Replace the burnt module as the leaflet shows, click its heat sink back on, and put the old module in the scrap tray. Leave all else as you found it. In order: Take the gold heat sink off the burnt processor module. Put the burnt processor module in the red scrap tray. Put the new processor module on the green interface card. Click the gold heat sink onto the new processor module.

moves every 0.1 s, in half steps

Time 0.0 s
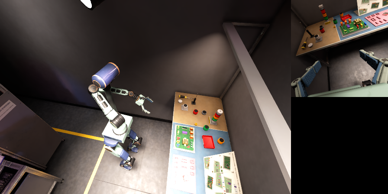C549 R513793461574565484476504403138e381715455

hold
B504503500
B514510500
B527518500
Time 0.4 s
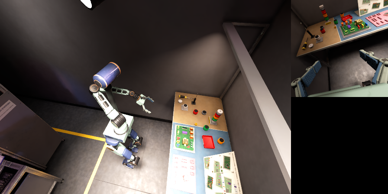C549 R515792462575565484476505403138e384715456

B535523500
B536524500
B530520500
B518513501
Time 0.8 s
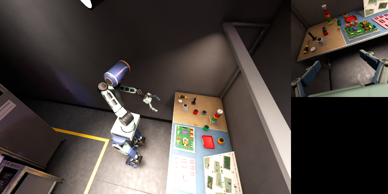C549 R534793468574565484476504403138e401715461

hold
hold
hold
hold
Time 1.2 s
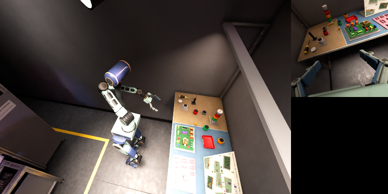C549 R534793468574565484476504403138e402715462

hold
hold
R489500520496498507460
R475498543492496514460
R457494564489492523460
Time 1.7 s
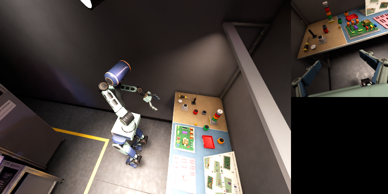C549 R532793471572567484477502403137e402715461

R445492577488488527460
R435484579485486527460e514478488
R431478578484486529460e513482493
R426472573483486526500
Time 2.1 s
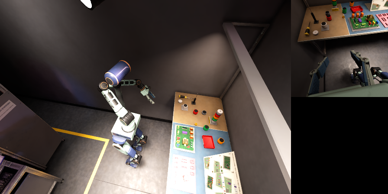C549 R517789489558579481488485402079e405710459

R425468569485484524500
R423462562486484523500
R423456559488484521500e514480491
R425452558488482519500e510488496
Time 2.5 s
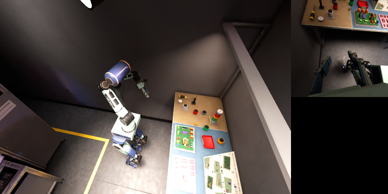C549 R500781503547586478503474404068e408705456

R422448558489482514500e511488494
R426442554492482511500e510488493
R429438554493482510500e508490494
R430436555496480507500e507492496
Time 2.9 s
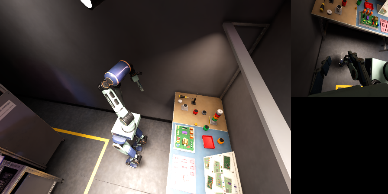C549 R484769515542588478519468407068e409703455

R433434555499480504500e504494496
R433434549501480501500e503494494
R430434547501478499500e500496494
R427432541501478499500e498498493
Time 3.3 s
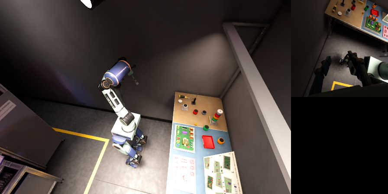C549 R469754526545588485534468412068e409702453

R427432535503480497500e497498494
R426430531506480497500e497496492
R424428527506480497500e498496490
R424426521507480496500e501492487
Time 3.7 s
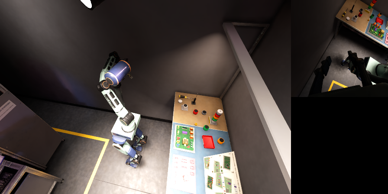C549 R454740532548588494545469416068e409701452

R427428515508480494500e511480483
R427426510511480494500e524470476
R428422506515482495500e525472477
R429420504518482495500e522478480
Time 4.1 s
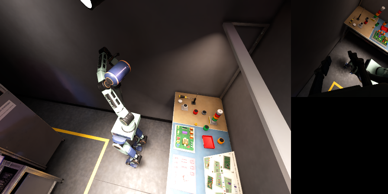C549 R436721534552585510557474422068e412696447

R428420503520482494500e518482484
R428422503522482491500e514484486
R426426501525484491500e508488486
R425424497528484494500e505490486
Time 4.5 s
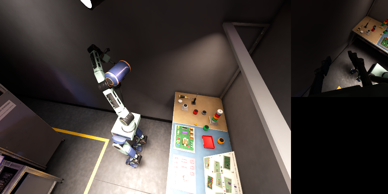C549 R419704534554578531566484427068e415693444

R428422494530486495500e503492486
R432420490532488498500e503490483
R433416486535488501500e504490482
R439414480535488504500e505490480
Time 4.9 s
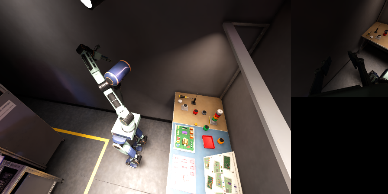C549 R404686532551567554573500432068e416691441

R446412476537490505500e504490479
R449410470537490505500e504490476
R450410466535488504500e502490477
R450410463534486497500e501490476
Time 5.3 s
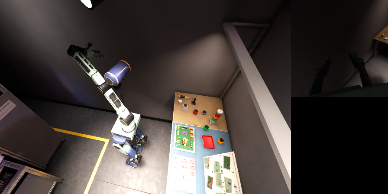C549 R393666525543552574577521440068e417689436

R450414460534486491500e500490477
R450416457534488488500e498494479
R455416451534490488500e498494482
R459416444532490490500e500494483
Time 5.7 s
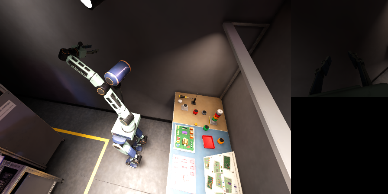C549 R383647515539529588584529454068e416688431

R462416438532490490500e500496483
R466418434532492492500e500496486
R470420430532492495500e500496489
R476422427531490499500e501496490
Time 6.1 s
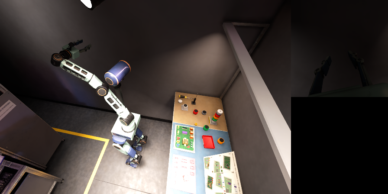C549 R377630500533507594588535466068e415687428

R482426424528490502500e498500493
R490436429524488507500e504496493
R496448441517486511500e508494491
R506450442516486515500e506496494
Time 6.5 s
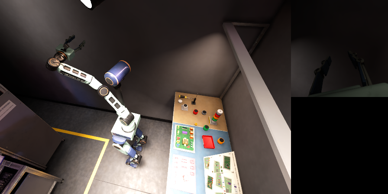C549 R375615485524493597587545481068e416686425

R520446436514484520500e514490491
R536442431513484521500e528484485
R554440430510486510500e539478477
R564444431507488496500
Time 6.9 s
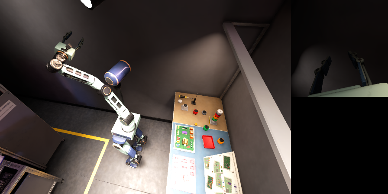C549 R383603471514487598582557496068e422683422

R565450432504490484500
R565456432501490479500
R565460427501488476500
R569462425502488477500
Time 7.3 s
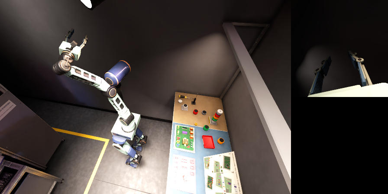C549 R397593455503484599590544505068e434678414

R571466427505490477500
R565470430507490479500
R561476434507492481500
R555480440507492481500e555496464
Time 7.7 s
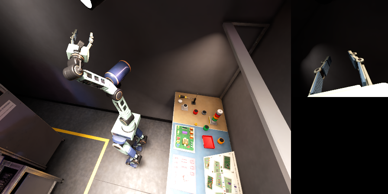C549 R412586439492480598595529513068e446676406

R553482440508492483500e557500461
R560484432510492481500e559502459
R557488435510494481500e556504462
R547492451508496486500e546506469
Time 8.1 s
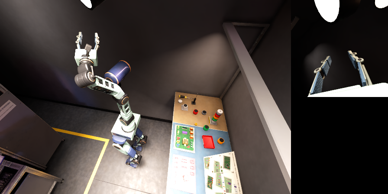C549 R423583427485475596597516520068e458677397

R526496473504496493500e529504481
R510498490e514502491
Re503500497
hold
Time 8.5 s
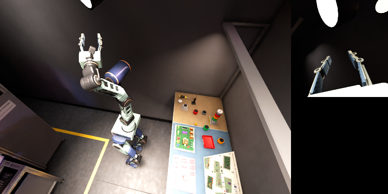C549 R428583422481473595597511522068e462677395

hold
hold
R503502508499508501500
R505504518497516503500e490502485
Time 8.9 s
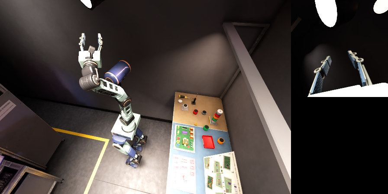C549 R429583423485474595598511518068e462677394

R506508528494524506500e480504478
R512510534493532507500e468504478
R512512537493534507500
R513514538493534507500
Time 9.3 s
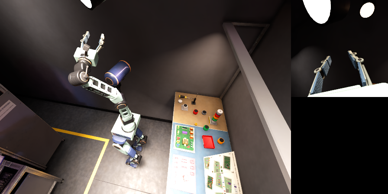C549 R431585431510478597598517494068e456678390

R515516537492536506500
R515518537493536507500
R513520535494538506500
R512522537494538503500
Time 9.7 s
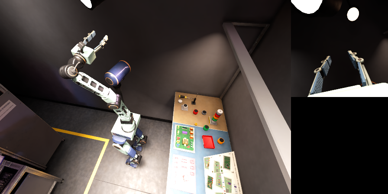C549 R434589439537484591592520466068e446678390

R513524532493536502500
R515526528492536500500
R520530525490536502500
R525534526490534502500
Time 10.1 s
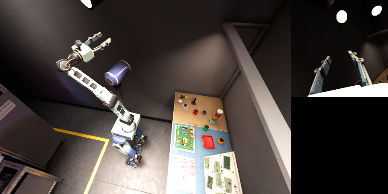C549 R438595445561490578579518441068e438679393

R530536526489534503500
R537536525489534506500
R543536522490536507500
R548538519490534507500e490500510
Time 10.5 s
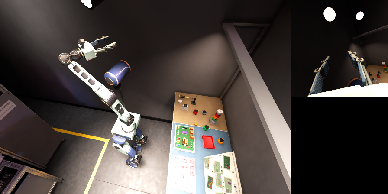C549 R446603451580497560559515421068e436679397

R555540512490534510500e487502504
R557540505490534513500e489500506
R561542500492532514500e492500506
R565542496493532516500e493502504
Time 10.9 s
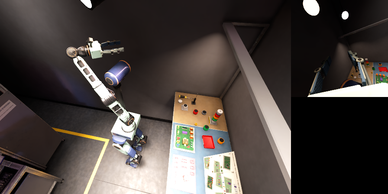C549 R457611452591507540539514409068e434679398

R568544485495532517500e494500503
R566544478498532520500e492500503
R566546472499532521500e487502502
R566546466499530521500e483504500
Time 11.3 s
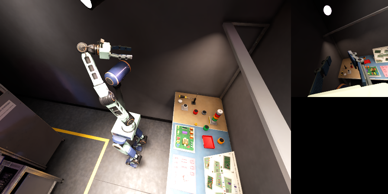C549 R474621447596523514510516402068e432680398

R564546459500530523500e480506500
R564548451502530524500e479506502
R561550445505528524500e479506502
R560552441506526525500e479508505
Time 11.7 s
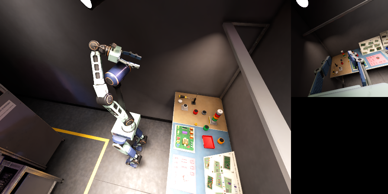C549 R488632436592540494486518403068e428681398

R561554439508524527500e480506509
R565556441508522527500e490502507
R571556446508518527500e510496501
R578556453506514525500e527492498
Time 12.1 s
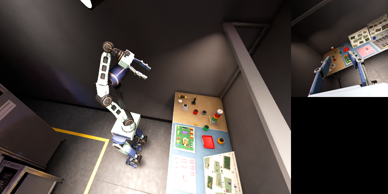C549 R501643425581556484469518407068e426681399

R586556460505512524500
R586556466505512521500
R583556469503512520500
R583556469503510520500
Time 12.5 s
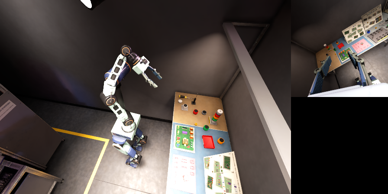C549 R522657416567571479456515411068e433679399

R583560469505510518500
R581562470503510517500
R577564469502510516500
R577566469502510516500
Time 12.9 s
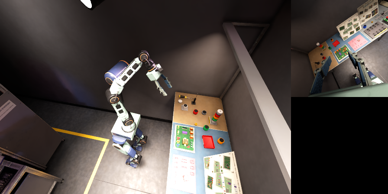C549 R540671409555580476448511415068e442677402

R574568466503510514500
R572572466503510514500
R567574465502510513500
R566576463500510511500
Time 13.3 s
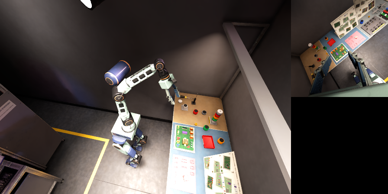C549 R556687401544586474440506420068e452676406

R562576462500510511500
R556578459500512511500
R553580457499512510500
R550582457497510509500
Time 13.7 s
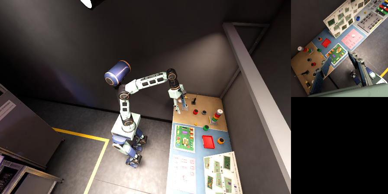C549 R567702394534589471434501425068e462676410

R546584455497510509500
R544584454496510507500
R540586453494510506500
R536586454494508506500
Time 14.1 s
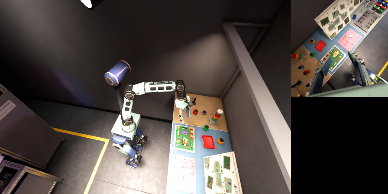C549 R577722383526590466428495431068e473677412

R533588457494504503500
R533594463493500499500
R532596473491496494500
R531600482491490492500
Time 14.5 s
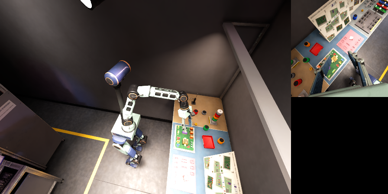C549 R585745374526588461428491431068e479679412

R530602490488484489500
R531602497488480486500
R531598505490476485500
R531600511490470485500e512504514
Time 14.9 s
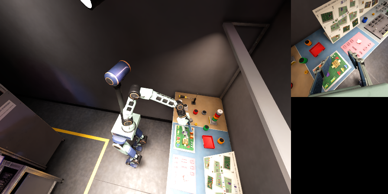C549 R592767373540582459438491422068e481680413

R526602514491466486500
R520604514496466490500
R510604510500466492500
R502604513503466494500
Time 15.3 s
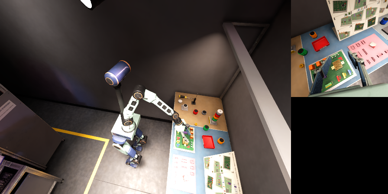C549 R595791375555577468458492410068e488682415

R495600520507466496500
R492590526510468496500
R491568524510476496500
R492540520507484496500
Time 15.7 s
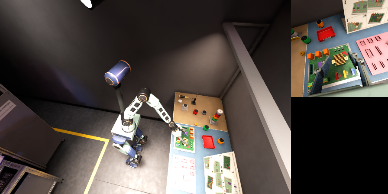C549 R594807379562577484477499403068e497686412

R496518513
R499506504501498499500
hold
hold
hold
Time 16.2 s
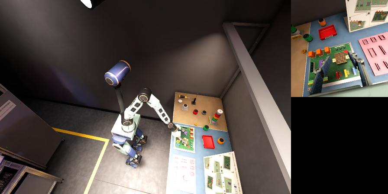C549 R593809380563576486479500402068e499687412

hold
hold
R510512498
R517526500
R517536500
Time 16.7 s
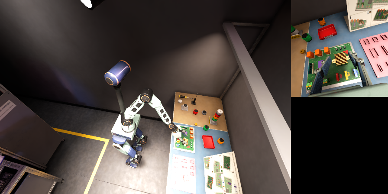C549 R596813380563576486479500402068e502689413

R510536501
R503532500
R501528499500500500466
R500518500
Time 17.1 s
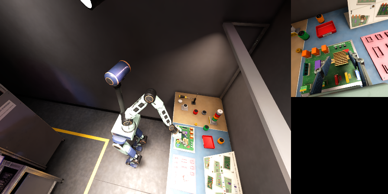C549 R596820380563576486479500402065e509694415

R500508500
hold
hold
hold
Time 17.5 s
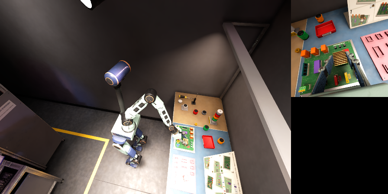C549 R596820380563576486478500402049e510694416

hold
R500496503
R500492503
R500484503
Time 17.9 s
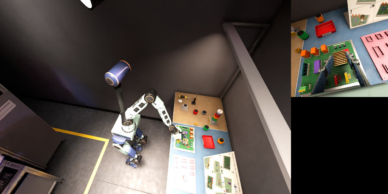C549 R596820380563577486478500402049e509694416

R500474503
R499464501
R504466496
R520466488
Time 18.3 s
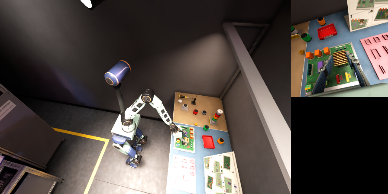C549 R597813380563577486479500402049e504690413

R539468477
R564480462
R584494450
R592504445
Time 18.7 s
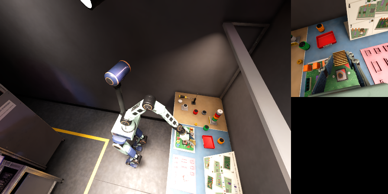C549 R610809373562577486479499402049e507693398

R591508446
R585524449
R577544455
R553564471
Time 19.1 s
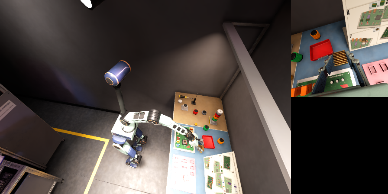C549 R630816361562577486478500402049e515707377

R527570487
R510560498
R503546503
R500530503
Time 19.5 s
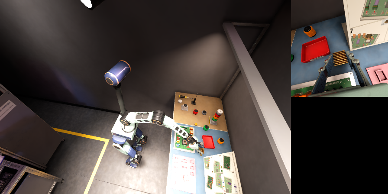C549 R632827360563576486479500402049e523715380

R499520501
hold
hold
R497504500500500500517
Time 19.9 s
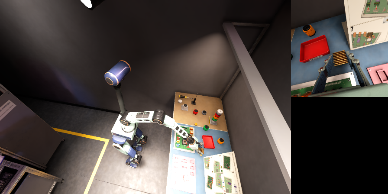C549 R632829360563576486479500402049e525716382

R497502500
R500500500
hold
R500498500
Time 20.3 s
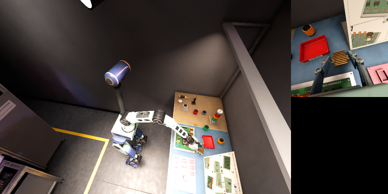C549 R632829360563576486479500402066e525715382

hold
hold
hold
R500486500
R500468500
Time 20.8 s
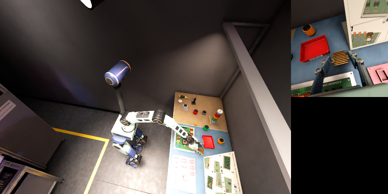C549 R632828360563576486479500402066e524715382

R496452501500506500500
R490448507501514501492e482464527
R486452514501524501500e493462565
R479462516500532500500e499466591
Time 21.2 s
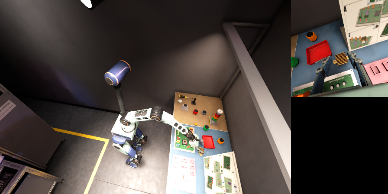C549 R630817361561577480469501405058e521708387

R476472516500536500500e500476595
R476478516500538500500e503486589
R478484515499540501500
R476488516499540501500
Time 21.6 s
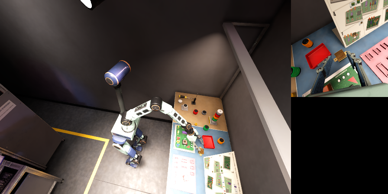C549 R625813364555577467447501415058e521704406

R476492516499538501500
R475496515499538501500
R476498516500538500500
R476498519500538500500
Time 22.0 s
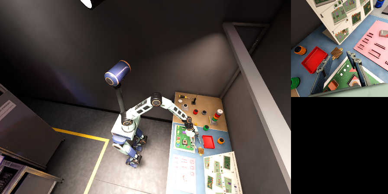C549 R619811368541577451423501437058e522705416

R475498517499538501500
R476500516499538501500
R476500516500536500500
R475502517500538500500
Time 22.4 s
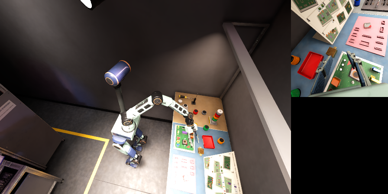C549 R614811372525577442408501461058e524708422

R475500517500538500500
R475500517500536500500
R475502517500536500500
R473502519500538500500
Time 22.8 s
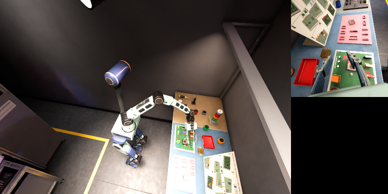C549 R608811376508577437401501488058e527713426

R472506520501538501500
R471510522501536501500
R471516522499530501500
R472522520499524501500
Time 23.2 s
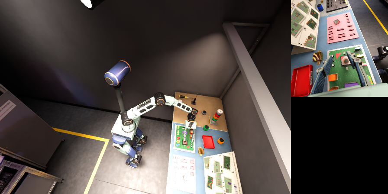C549 R602813381491578438401500515058e530718428

R480520514500514500500
R489512506
R496506501
hold
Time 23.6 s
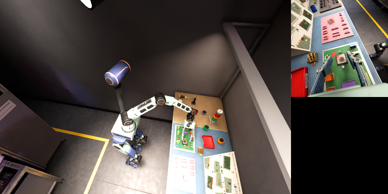C549 R599816383487578438402500521058e531720429

hold
hold
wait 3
R500518497
R497538494
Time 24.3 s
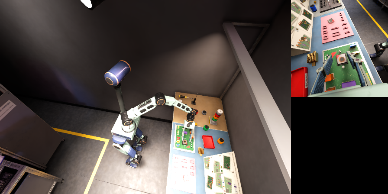C549 R599818383487578438402500521058e531721429

R499544496
R501538499500500500467
R500524500
R499512501
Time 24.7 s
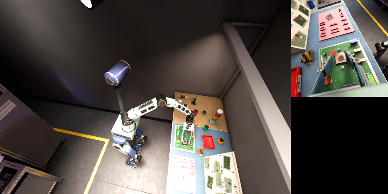C549 R599826382486578438402500521050e534725429

hold
hold
hold
hold
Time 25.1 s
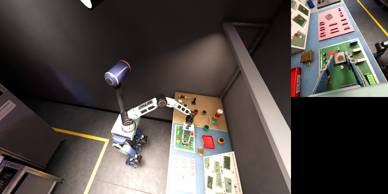C549 R598826382486578438402500521040e534725429

hold
R503492500
R503484500
R501470499
R503460500
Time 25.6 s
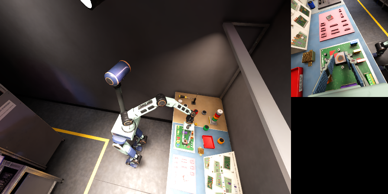C549 R599823382487578438402500521040e533723428

R510450501500492500500
R525446500500482500500
R537458499499472501500
R545476499499466501500
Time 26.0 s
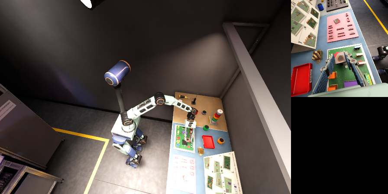C549 R603812382495578437400500508040e529717428

R548490499500464500500
R549494498500462500500
R549498498500462500500
R550500501501462499500
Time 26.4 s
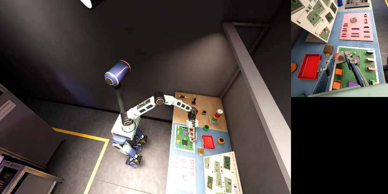C549 R613811382510578438401499484040e528715426

R550500501501462499500e496492493
R550500501500462500500
R550500501500462500500
R550500501500462500500
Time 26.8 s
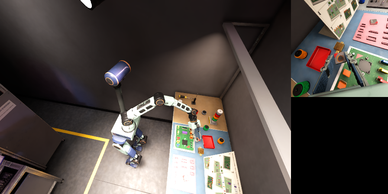C549 R624811382527578443410499457040e528714424

R548500499500462500500
R550502501501462499500
R550502501501462499500
R550502501501462499500
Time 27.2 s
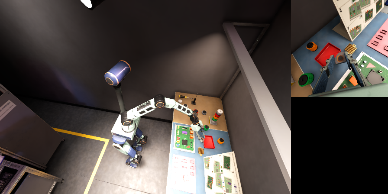C549 R636811382544578455428499430040e529714417

R550504501500464500500
R552508500500462500500
R557518502501462499500
R558526500501464499500
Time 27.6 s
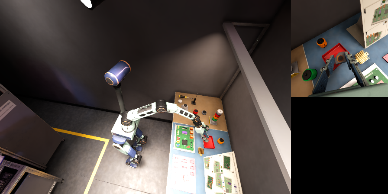C549 R648813382554578468451499413040e532718406

R554538499501472499500
R545544499501480499500
R528534499
R513518501500496500500
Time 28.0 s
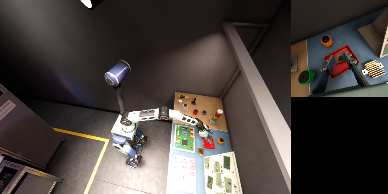C549 R657821382559578478465500406040e537729398

hold
R500504500500500500500
hold
hold
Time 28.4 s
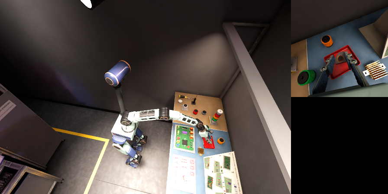C549 R658822382559578478465500406040e537730398

hold
R497514503
R496530504
R496536504
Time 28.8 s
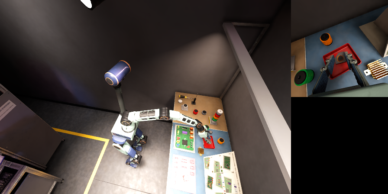C549 R657826383559578478465500406040e538731399

R497530503
R497524503
R499520501
hold
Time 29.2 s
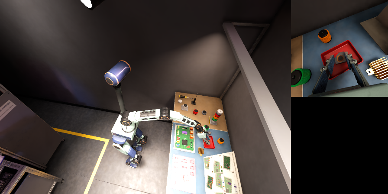C549 R657831383559578478465500406040e539733400

hold
R500502500500500500515
R500500500500500500514
hold
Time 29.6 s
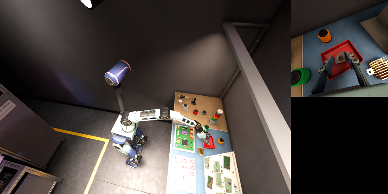C549 R657831383559578478465500406054e539733400

hold
hold
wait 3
R500490500
R500478500
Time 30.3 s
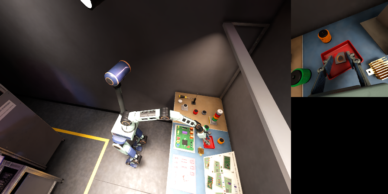C549 R657830383559578478465500406054e539733400

R500468500
R499460499501500501506
R490446490501504501500
R480432478500510500500
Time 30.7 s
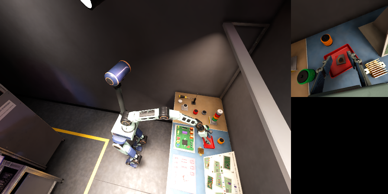C549 R656821382559578478464500407060e536727398

R457442456500518500500
R439462433500528500500
R428482419500532500500
R425494419500534500500
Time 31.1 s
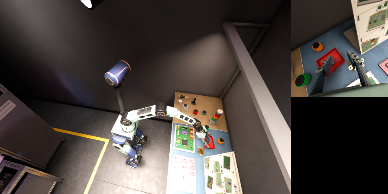C549 R644812369554577467448501415060e530715400

R424500418499536501500
R425500416499536501500e488478516
R425500416499534501500e489482512
R424500418499534501500e489486506
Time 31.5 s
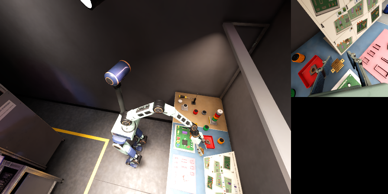C549 R630812353545577456430501429060e526710402

R425500419500536500500e492490500
R425500419501536501500e493492496
R424500418500534503500e494494492
R422500419499534501500e496498487
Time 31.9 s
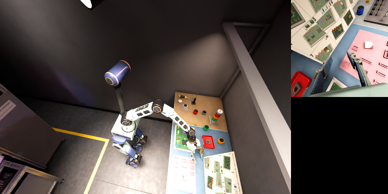C549 R611812333530578445412501452060e524708401

R424502418499534501500
R425504419499534501500
R425516422500532500500
R429528426500526500500
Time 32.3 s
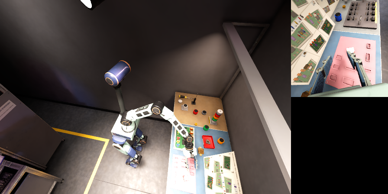C549 R595813315516578439403500476060e523708397

R444538440499518501500
R460544455499510501500
R478532476500504500500
R488518489
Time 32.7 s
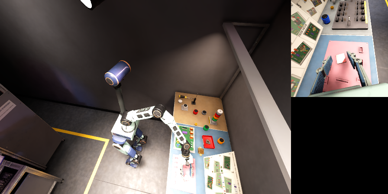C549 R586821305510578438401500485060e526712393

hold
R500502500
hold
hold
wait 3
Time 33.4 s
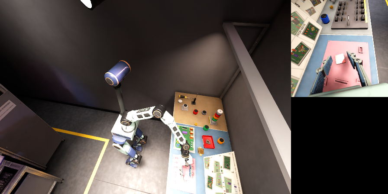C549 R585822305510578438401500485060e526713393

R506514497
R510530496
R508538497
R504532499500500500465
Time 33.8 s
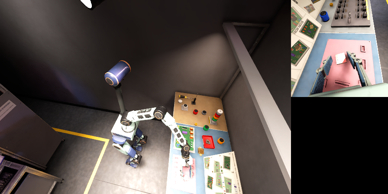C549 R586827304510578438401500485060e529717392

R500520500
R500508500
hold
R500502500
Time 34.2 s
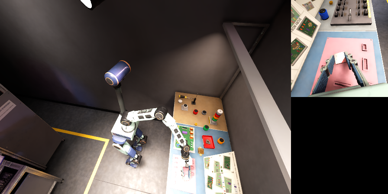C549 R587830304510578438401500485040e530718392

hold
hold
hold
hold
R500490500
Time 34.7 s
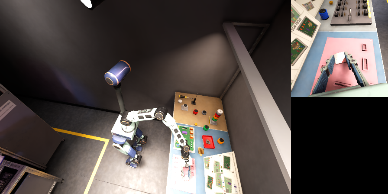C549 R587830304510578438401500485040e530718392

R499476501
R497454503500496500500
R497438509499490499500
R496436521499478499500
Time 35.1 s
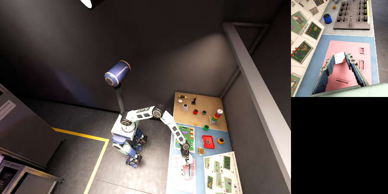C549 R586819306514577438402501479040e525712393

R495446534499468499500
R494460538499462499500
R494474538499462499500
R494484538499462499500
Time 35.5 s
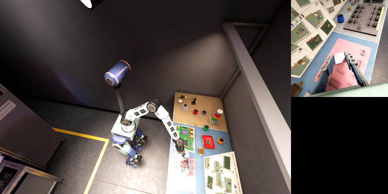C549 R585811314532576443412501452040e516700398

R492490540499462499500
R492494540499462499500
R492496540499462499500
R492498540499462499500e489488514
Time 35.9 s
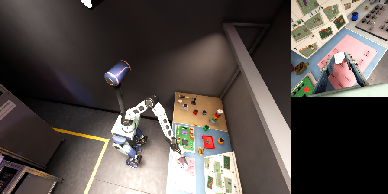C549 R583810323548575454430501429040e512696404

R492500540500462497500
R494500538500462497500
R496500538499460499500
R496500538499460499500
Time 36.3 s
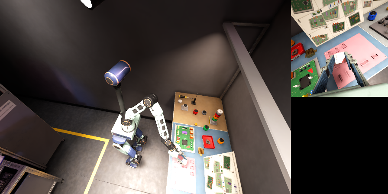C549 R582810331561573469454501411040e509694404

R496500538499462499500
R499500538500462500500
R502502538500460500500
R502502535500462500500
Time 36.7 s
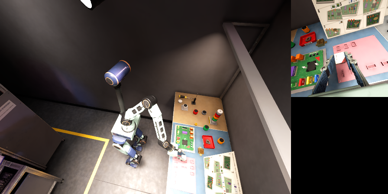C549 R582810339568572488482500402040e508693400

R503500537500462500500
R505500538500462500500
R506500537500460500500
R509500534500460500500
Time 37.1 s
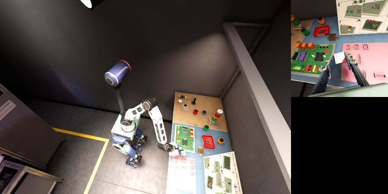C549 R583809348569572507511500401040e508694396

R509500534499462501500
R509502534499462501500
R512500534499462501500
R515500534499460501500
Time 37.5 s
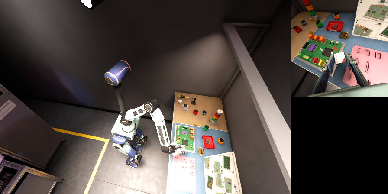C549 R585810355563574526539498408040e511697393

R515500534499462501500
R515502534499462501500e525524494
R516502532499462501500e527528495
R519500532499462501500
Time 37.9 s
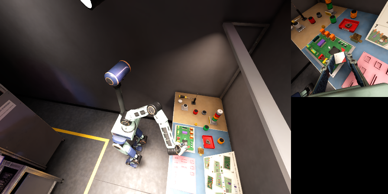C549 R589810363552575542565498424040e516702392

R519500532499462501500
R519500532500462503500
R519502532500462503500
R518502531499462501500
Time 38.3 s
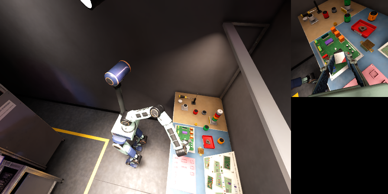C549 R593810370536576554584499446040e522708390

R518504531499462501500
R518510531499462501500
R519518529499464501500
R515532525500470500500
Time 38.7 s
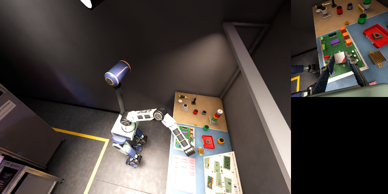C549 R597813376518577561596500472040e528717389

R509542517500480500500
R506540508500490500500
R503532503
R500520500
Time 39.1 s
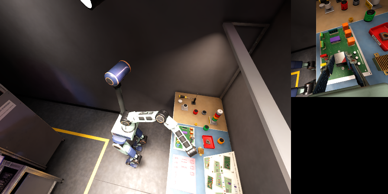C549 R598821378514577562598500479040e532724387

R499512499
hold
hold
hold
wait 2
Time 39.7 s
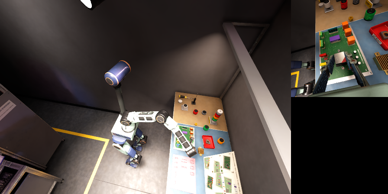C549 R598822378514577562598500478040e532724387

R501504499
R501510499500498500500
R501512499
R501512499
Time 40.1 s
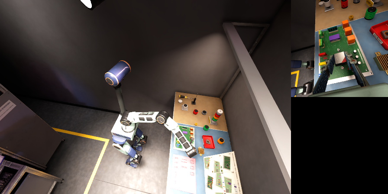C549 R598824378513577562598500479040e533726387

R500512500
R500510500
R500506500
hold
hold
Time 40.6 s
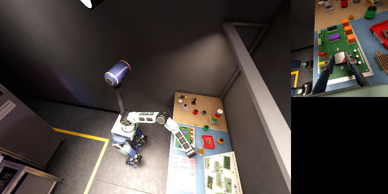C549 R598825378514577562598499479040e533727386

R500502500499500501515
R501500501499500501514
R501500501
hold
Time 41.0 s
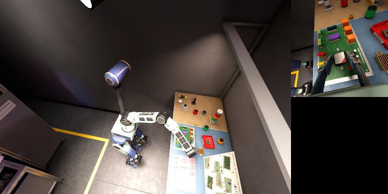C549 R598825378513578562598500479054e533727386

hold
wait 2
R500492500
R500482500
R500470500
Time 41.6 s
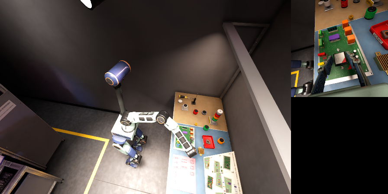C549 R598823378513578562598500479054e533726387

R500464500500502500500
R506458497500510500500
R513456493500520500514
R518466490500528500500
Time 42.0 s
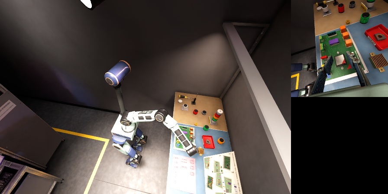C549 R599816377517578561597500474054e530720388

R522480488500534500500e489476517
R525488488500536500500e490478519
R525492488501536499500e489478517
R524494487501538499500
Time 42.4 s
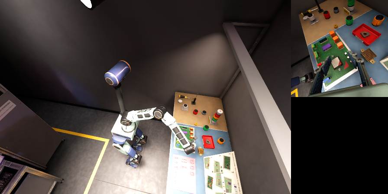C549 R605811375534577554585500447068e528715392

R522498485500538500500
R524498487499536499500
R522500488499536499500
R522500488500536500500
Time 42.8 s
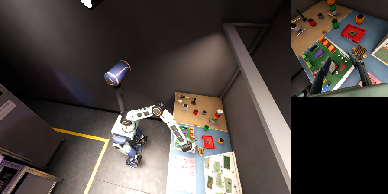C549 R610811371548577542567500426068e525710396

R522500488500538500500
R524500487499538499500
R524500487499536499500
R524502487500536500500
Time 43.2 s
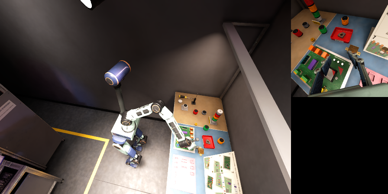C549 R615811369558577528543500410068e524708401

R525502485500536500500
R524502487499536499500
R525504485499538499500
R525506485500538500500
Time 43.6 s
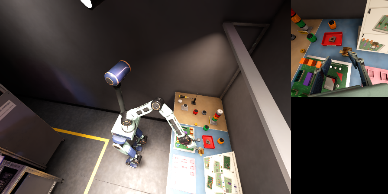C549 R620812366563577511517500401068e524707406

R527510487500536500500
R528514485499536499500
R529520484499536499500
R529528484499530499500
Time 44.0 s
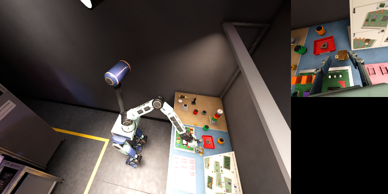C549 R626815362564577493489501401068e527710412

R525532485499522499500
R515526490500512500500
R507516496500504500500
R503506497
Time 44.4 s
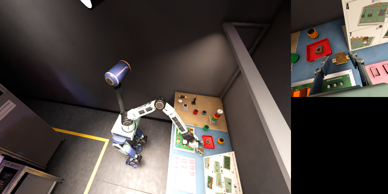C549 R630820360563577487479501402068e530716414

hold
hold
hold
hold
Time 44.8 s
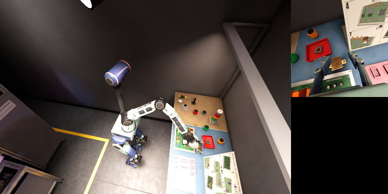C549 R630821360563576487479500402068e530716414

hold
hold
R497504517500496500500e500500511
R496510533500492500500
R496522533500492500500
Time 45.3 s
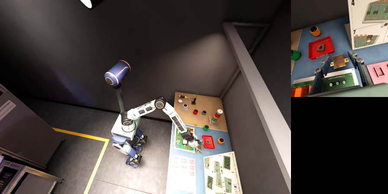C549 R630822364563576488481500402068e530716415

R496530524500494500500
R497532514
R499528507500498500466
R500520500
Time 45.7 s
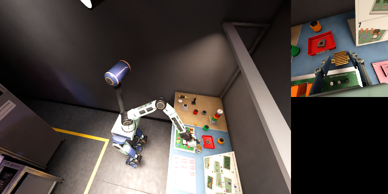C549 R629829367564576490484500401065e532718416

R500510500
R500502500
hold
hold
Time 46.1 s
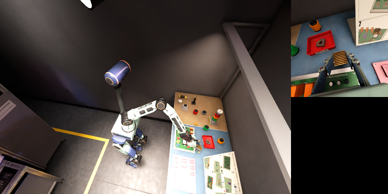C549 R629829367564576490484500401049e532719415

hold
hold
R500488500500500500500
R500474500
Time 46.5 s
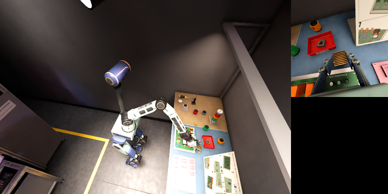C549 R629828367564576490485500401049e532718415

R497454500
R489440503
R469430512500502500500
R447428521500504500500
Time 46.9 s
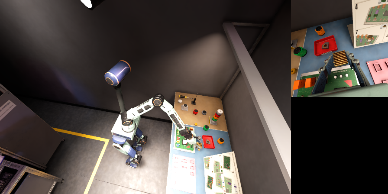C549 R625814369564576489484500401049e525709417

R426448531500504500500
R410472536500504500500
R403490540501504501500e434448525
R406500537500504503500
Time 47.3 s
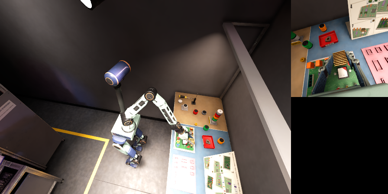C549 R605808376564576487480500402049e511696422

R427516530500504503500
R449528521
R476532510
R492526503
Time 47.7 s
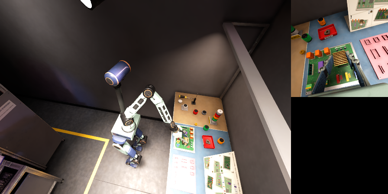C549 R596813380563576486479500402049e507694428

R500518500
R500510500
hold
hold
hold
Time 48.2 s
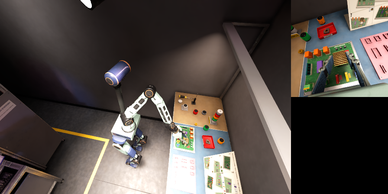C549 R596815380563577486479500402049e509696429

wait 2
R501506499500502500500
R503512497
R501514499
R500514500
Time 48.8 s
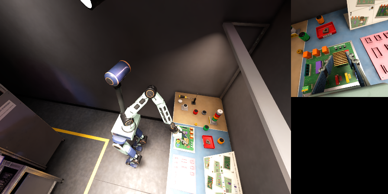C549 R597817380563577486478500402049e511698430

R499514499
R500514500
R500514500
R500514500
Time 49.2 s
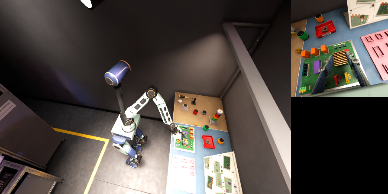C549 R597820380563576486478500402049e513700432

hold
hold
R500504500
R500498500
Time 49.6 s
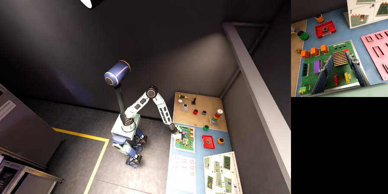C549 R597820380563576486478500402049e513700432

R500496500
hold
hold
R500498500500500500519
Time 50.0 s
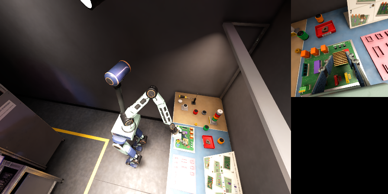C549 R597820380563576486478500402049e513700432

R500500500
hold
hold
hold
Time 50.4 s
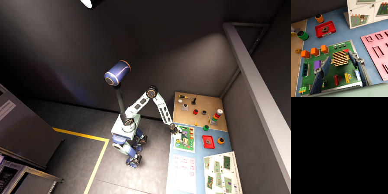C549 R597820380563576486478500402068e513700432

hold
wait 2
R500480500
R497458500500500500532
R483434503
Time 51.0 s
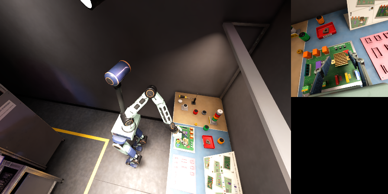C549 R596815380563576486478500402068e510697430

R469420506
R461418509
R458428509
R466446509
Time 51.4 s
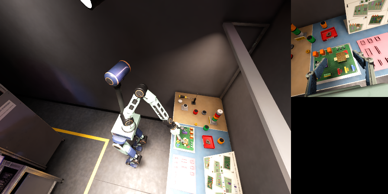C549 R590800381563576486478500402100e489683419

R479466505
R492488503
R497498500
hold
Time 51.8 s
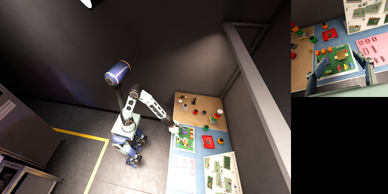C549 R586794382563576486478500402100e482680415

hold
hold
hold
hold
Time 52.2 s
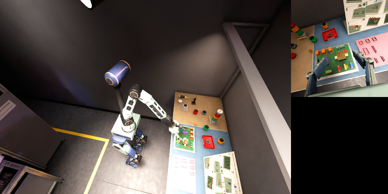C549 R586794382563576486478500402100e482680415

hold
hold
hold
hold
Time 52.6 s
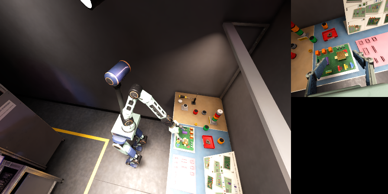C549 R586794382563576486478500402100e482680415

done
